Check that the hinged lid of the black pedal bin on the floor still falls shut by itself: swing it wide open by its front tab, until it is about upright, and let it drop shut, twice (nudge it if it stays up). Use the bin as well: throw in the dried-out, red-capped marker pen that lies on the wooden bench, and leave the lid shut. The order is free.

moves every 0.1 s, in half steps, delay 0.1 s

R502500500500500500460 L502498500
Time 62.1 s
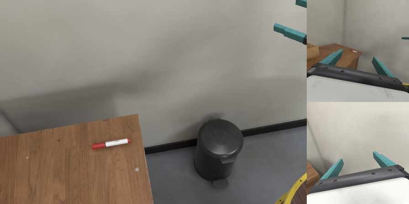C556 R597662436430515570567481572110e631601318 L542683252446511583584508554110e628605216

R492504494496496498500
R475512487492492496500
R453522476486486495500
R431534465480478491500
R416540457476474489500
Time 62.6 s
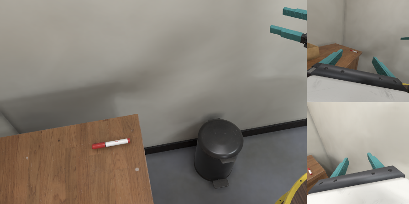C556 R586667431424526559558486580070e631601318 L542682252446511583584508554110e628605216

R412544453473474487500
R412544453475474485500
R412542453477474483500
R410542454479476483500
R412542453481478483500
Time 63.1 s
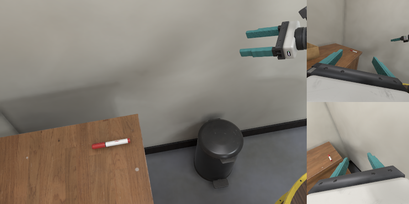C556 R563678419418546534537498593070e631601321 L542682252446511583584508554110e628605216

R414542453483480483500
R414542453485480483500
R414542453487480482500
R414540455491482482500
R414540455493484484500
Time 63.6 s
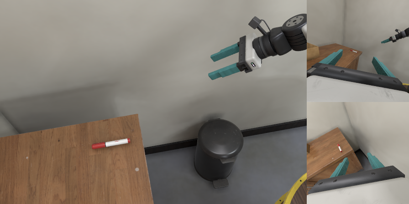C556 R538691407423563510519507598070e626603332 L542682252446511583584508554110e628605216

R414540455495484484500
R414538457497484486500
R414538457500486488500
R414538457502486488500e456522548
R414538459502488490500
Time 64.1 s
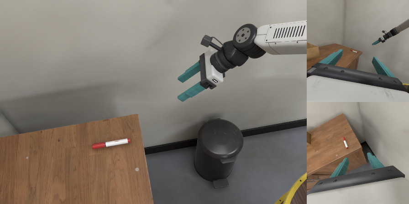C556 R510703394434575496504508600070e614608347 L542682252446511583584508554110e628605216

R414538461504488492500
R414538457504488494500
R414536457504490498500
R412536459506490500500
R412536459506488500500
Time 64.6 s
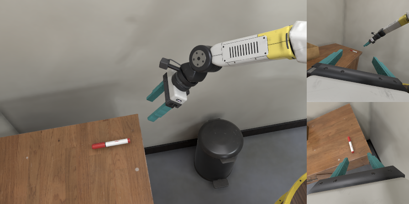C556 R484715383439579492493505600070e596617356 L542682252446511583584508554110e628605216

R414534459506490502500
R422532463504492504500
R433526471504492504500
R451518478
R467512483502498504500e474522505
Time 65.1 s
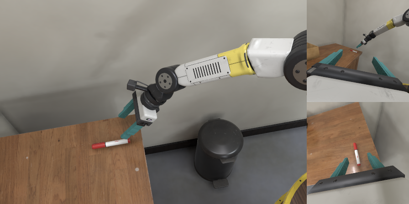C556 R465723374439578490485501599070e581625357 L542682252446511583584508554110e628605216

R484506491
R496500498
R502498498500498500500
hold
R502498498500500500478
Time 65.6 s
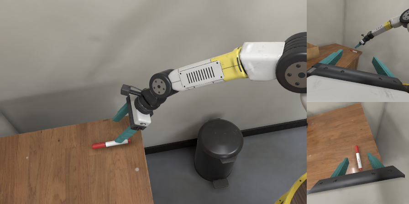C556 R461724373438578490484500599070e578628358 L542682252446511583584508554110e628605216

R492504496
R478514493
R458526490
R441536484
R437538482
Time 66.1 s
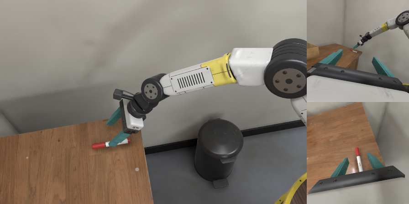C556 R452730371439578489484501599070e569635357 L542682252446511583584508554110e628605216

R443532484
R458526490
R472522493
R482520495
R486522495
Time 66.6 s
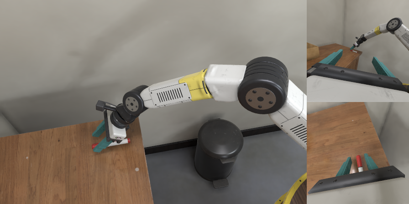C556 R441738368438578490484500599048e560644355 L542682252446511583584508554110e628605216

R488522496
R490522496
R494512498
R500504498
hold
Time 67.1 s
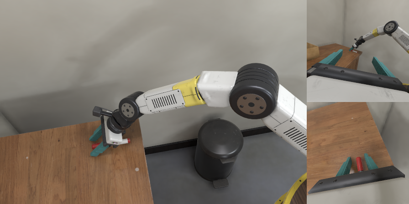C556 R438744367438578490484500599048e556649355 L542682252446511583584508554110e628605216

R502498500500500500460
R502498500500500500460
R502498498500500500460
R502496498500500502460
hold
R504498500
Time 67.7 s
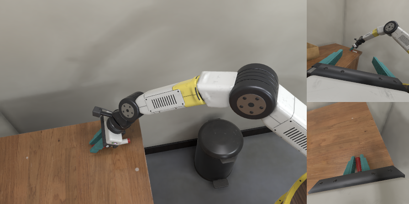C556 R437744367438578490484500599019e556649355 L542682252446511583584508554110e628605216

hold
R504486500
R504468500
R512452502
R524444503
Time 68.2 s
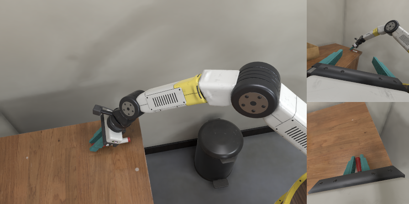C556 R438739368438577490484500599019e558645354 L542682252446511583584508554110e628605216

R528450503
R526466503
R518480503
hold
hold
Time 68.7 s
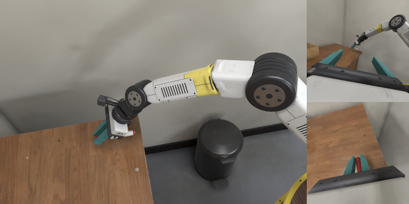C556 R444730369437577490484500599019e563639354 L542682252446511583584508554110e628605216

hold
hold
hold
R506496498
hold
R504496500
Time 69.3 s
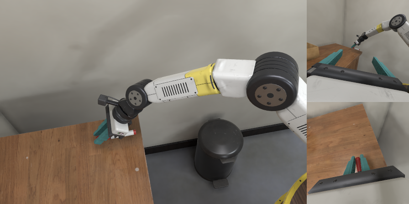C556 R444729368437577490484500599019e563638354 L542682252446511583584508554110e628605216

hold
hold
R516496509502502498500
R533494523502506498500e518486509
R556494538500510498500
R574494551500512496500
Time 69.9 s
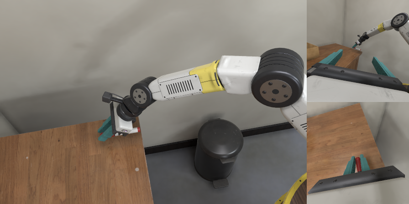C556 R451729374438578493488500599019e568635356 L542682252446511583584508554110e628605216

R582494557502516494500
R588498559502516494500
R590506556502516494500
R592512552502518494500
R592518548502518494500
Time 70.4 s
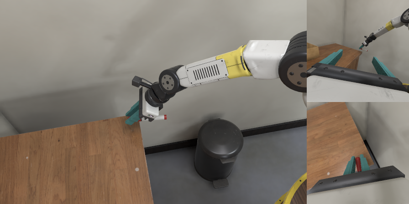C556 R475730389442581504504498600019e582625357 L542682252446511583584508554110e628605216

R594528546502518494500
R592538542502518494500
R590544538502518494500
R587552535502518494500
R583558531504518496500
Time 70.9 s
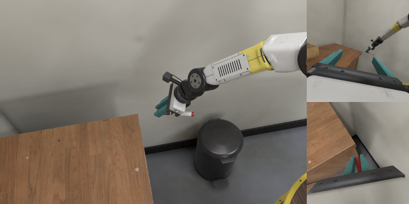C556 R500742401448584515521496598019e591622361 L542682252446511583584508554110e628605216

R577566527502518498500
R571572525502518498500
R565578521502518498500
R561582518500516500500e513548566
R557586516500516502500
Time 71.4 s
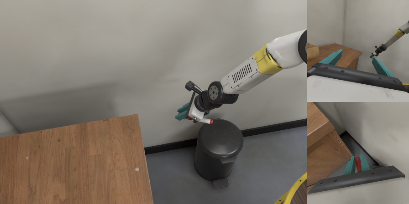C556 R519763407453585525538494592019e596631376 L542682252446511583584508554110e628605216

R551588512500518504500
R544592510500518504500
R542592508500518504500
R540594504498518506500
R538594502498520506500
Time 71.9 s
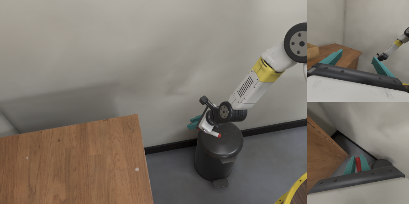C556 R530787410454583531552496585019e599648392 L542682252446511583584508554110e628605216

R538594500500520506500e504602550
R540594498500520506500e504604542
R540594494500522506500
R542592492500524504500
R546592492500524504500
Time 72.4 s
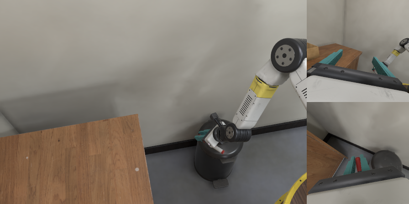C556 R542816410458581541570500571019e602683408 L542682252446511583584508554110e628605216

R548592490500524504500
R549588486500524504500
R553586484500526502500
R555586484500526502500
R559584484502526500500
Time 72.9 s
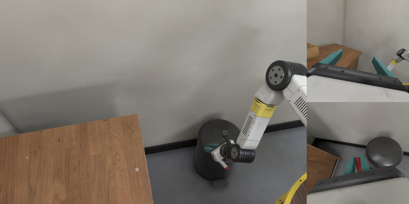C556 R556842406467580550585503552019e608713409 L542682252446511583584508554110e628605216

R565580481502528500500
R567578479502528498500e517588481
R571574481502526498500e519580477
R571568483502526498500
R566556487502524498500
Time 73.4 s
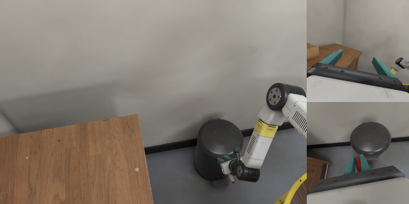C556 R573862402480580557595501531019e612734405 L542682252446511583584508554110e628605216

R556546492502520498500
R542532492500514498500
R528520495500508500500
R514508499502504500500
hold
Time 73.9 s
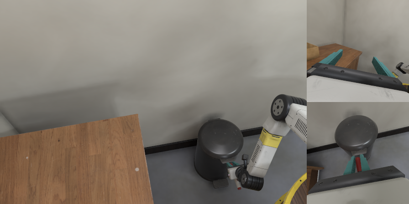C556 R584872400490579561599500517019e619746400 L542682252446511583584508554110e628605216

hold
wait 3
R500500498
hold
R500498500
hold
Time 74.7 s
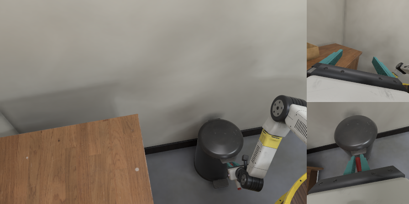C556 R584872400490579561599499517019e618747400 L542682252446511583584508554110e628605216

hold
R502518500
R504538500
R506554500502502502500
R506566500
R504562506
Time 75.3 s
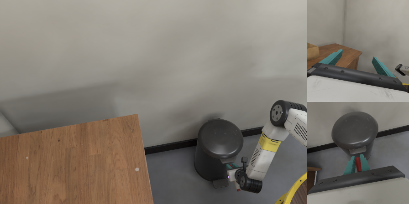C556 R585882400490578562599500516019e618756395 L542682252446511583584508554110e628605216

R500550512500500502500
R499538520
R497526524
R497502524
R497480520
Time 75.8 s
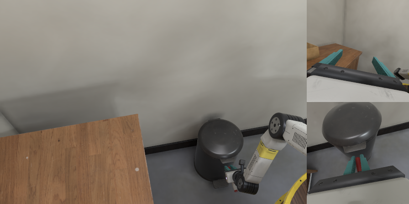C556 R585894405490578562599500516019e618761391 L542682252446511583584508554110e628605216

R498462512
R500450504
R500434506e497452532
R498420512502502500500
R497408520504500500500
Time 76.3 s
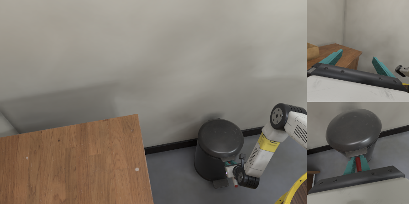C556 R584880408490578561599500516019e619748399 L542682252446511583584508554110e628605216

R497402528e526430539
R495400536504500502500e541430536
R494400546e531424533
R490406554504502500500e515418529
R490412562504502500500e509416524
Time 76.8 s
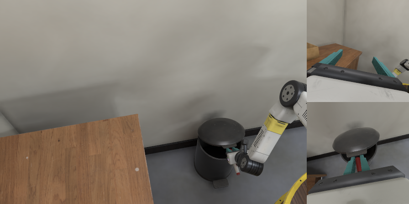C556 R583854417489577563599500516019e626727409 L542682252446511583584508554110e628605216

R489418570
R489424576504500502500
R487432583
R487438587502500500500
R485448589502500500500
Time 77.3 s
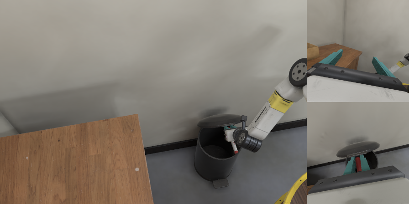C556 R580835436490575565599500515019e628709413 L542682252446511583584508554110e628605216

R485458587
R487468577502500502500
R491478564
R494484550
R494488542502500500500
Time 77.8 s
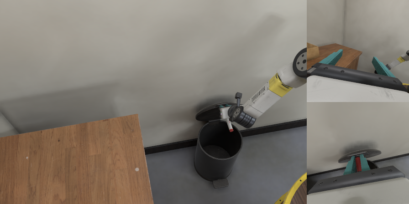C556 R576825458489574566599500515019e627698413 L542682252446511583584508554110e628605216

R495492534
R497494526
R499496514
hold
hold
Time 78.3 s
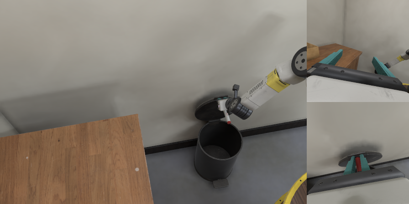C556 R575823466489574567599500515019e625697413 L542682252446511583584508554110e628605216

R505488480502498500500
R508478462504498500519
R507482472
R504494490
hold
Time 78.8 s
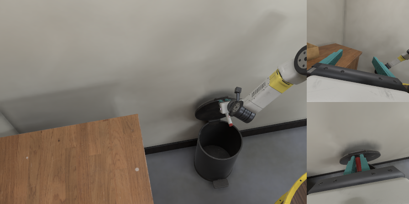C556 R576820461489573568599500516019e627694413 L542682252446511583584508554110e628605216

hold
R502498498
R502494500
R499476516
R495458532
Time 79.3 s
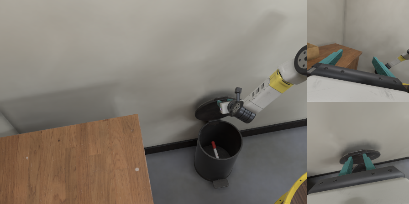C556 R576819462489573568599500516038e627693413 L542682252446511583584508554110e628605216

R494462540
R494478544
R496496540
R497512530
R500524510
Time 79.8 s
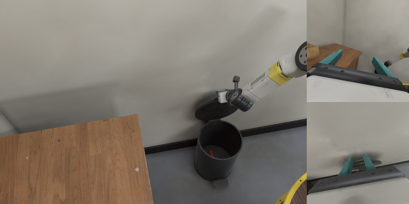C556 R574814473489573568599500516038e625690412 L542682252446511583584508554110e628605216

R502528492
R505520470
R508510452
R513506435
R515502425
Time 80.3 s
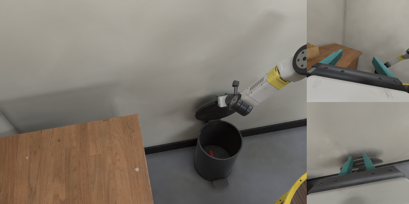C556 R575820466489573568599500516038e627694413 L542682252446511583584508554110e628605216

R515488419
R515480415
R517500411498500500500
R516524409
R518540409498500500500
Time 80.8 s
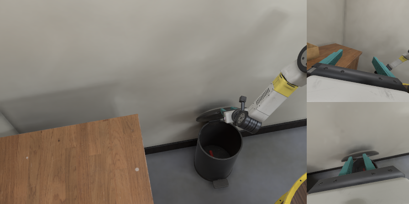C556 R578819445489573567599500516038e629693413 L542682252446511583584508554110e628605216

R517548411496500500500
R515556417
R515566423498500498500
R513574429498500498500
R512578437498500500500
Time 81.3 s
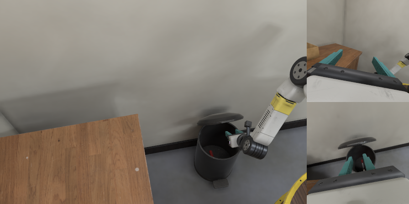C556 R582833421489575565599500516038e628712412 L542682252446511583584508554110e628605216

R512582443496500500500
R510586448
R508586450498500500500
R508584454496500500500
R508572460496500500500
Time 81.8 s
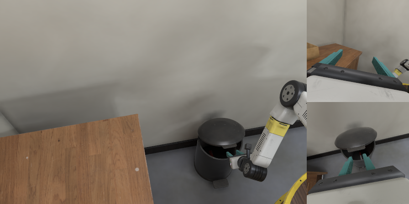C556 R585860405489577563599500516038e624740404 L542682252446511583584508554110e628605216

R507558466496500500500
R505542476
R503526484
R502512492
hold
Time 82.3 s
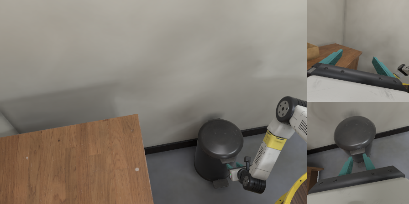C556 R586873397490578561599500516038e624750399 L542682252446511583584508554110e628605216

R502498500
hold
R502502500
R500516504
R498534506
R498554508500502498500
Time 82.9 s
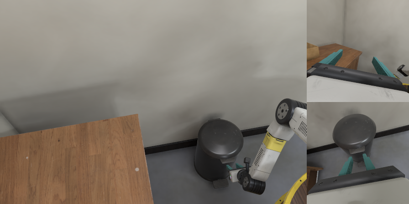C556 R586877398490578562599500516038e623752397 L542682252446511583584508554110e628605216

R500566510
R498560512
R499548516e487530476
R497536522e487520482
R497524526e492512488
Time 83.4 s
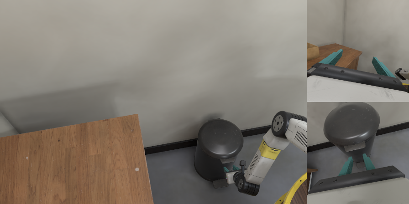C556 R585892403491578562599499515038e620762390 L542682252446511583584508554110e628605216

R497502522
R497480520
R499462514
R500450504502500502500
R500434506
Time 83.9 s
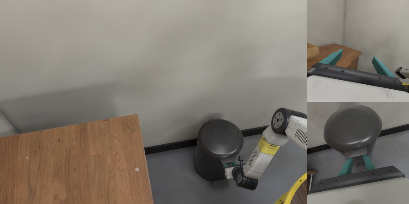C556 R585887407490578562599500516038e621756395 L542682252446511583584508554110e628605216

R498420510502500500500
R497408518502500500500
R497400526504500500500
R496398538
R494402546
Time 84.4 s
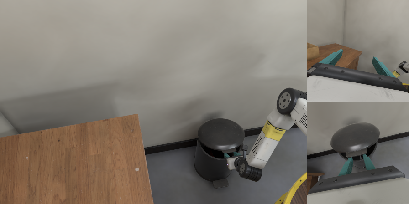C556 R584861413490577563599500516038e624736406 L542682252446511583584508554110e628605216

R492408554504500502500
R490412562
R489418570
R489424576504500500500
R487432583
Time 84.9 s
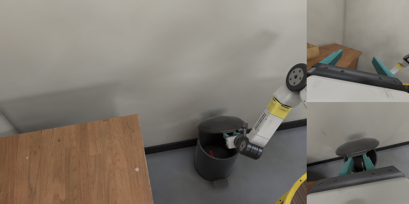C556 R581840429490576564599500516038e627717411 L542682252446511583584508554110e628605216

R487440587
R485448589502500502500
R487458587504500502500
R489470576
R490478562
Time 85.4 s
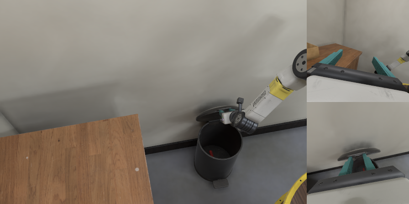C556 R577826455490574566599500515038e627698413 L542682252446511583584508554110e628605216

R492484552502500500500
R494490542
R495492534
R497492526
R499496514
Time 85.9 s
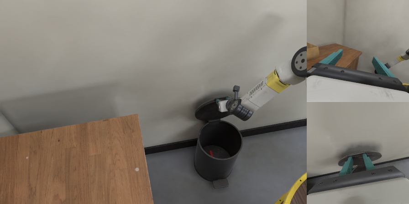C556 R575823466490574567599500515038e625696413 L542682252446511583584508554110e628605216

hold
hold
hold
R505484480504500502500
R509472464
R506460488
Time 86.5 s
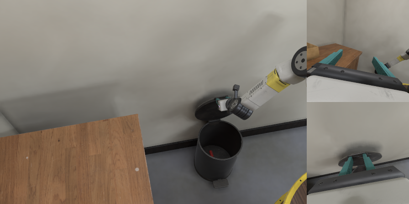C556 R575822465489573567599500516038e626696413 L542682252446511583584508554110e628605216

R499454522
R494462540
R492478544
R496498538
R497514528
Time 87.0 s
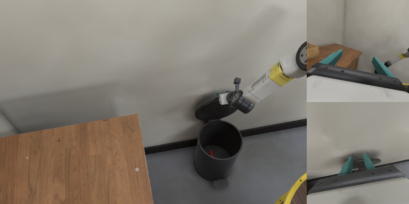C556 R574813471489573568599500516038e625689412 L542682252446511583584508554110e628605216

R500524512
R502528492
R505520470
R508508452
R513504435
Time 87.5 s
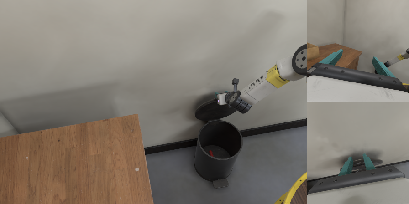C556 R575819470489573568599500516038e626694413 L542682252446511583584508554110e628605216

R515502425
R515490419
R515474417500500500540
R515460415500500500540
R517450415498502500540
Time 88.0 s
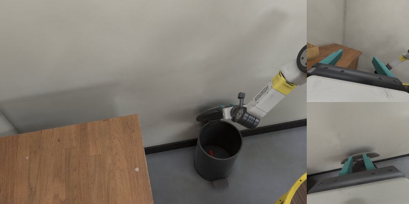C556 R578816448489573568599500516038e629689412 L542682252446511583584508554110e628605216

R517440419496502500540
R515432423496500498540
R513426429496500498540
R512426437496500500536
R510434448
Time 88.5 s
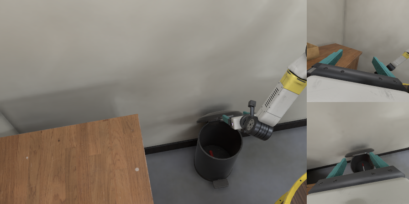C556 R581800428489575566599500516093e630676410 L542682252446511583584508554110e628605216

R508444456498500498500
R507458470
R505472480
hold
R502496496
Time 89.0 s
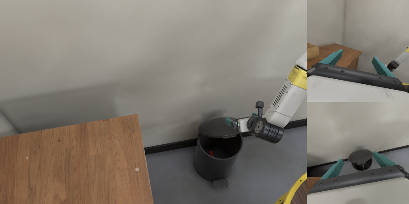C556 R583786417490576564599500516110e629663406 L542682252446511583584508554110e628605216

hold
hold
hold
hold
hold
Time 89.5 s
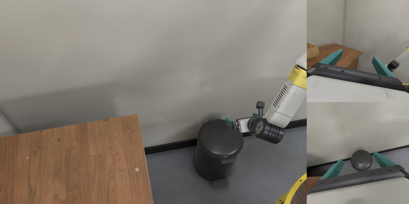C556 R583786417490576564599500516110e629663406 L542682252446511583584508554110e628605216

hold
hold
hold
hold
hold
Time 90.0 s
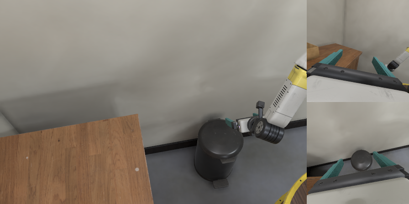C556 R583786417490576564599500516110e629663406 L542682252446511583584508554110e628605216

hold
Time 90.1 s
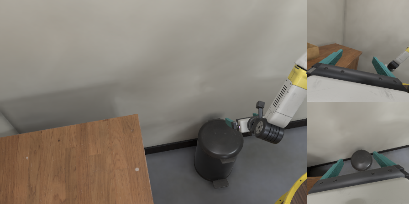C556 R583786417490576564599500516110e629663406 L542682252446511583584508554110e628605216

R502498500
done
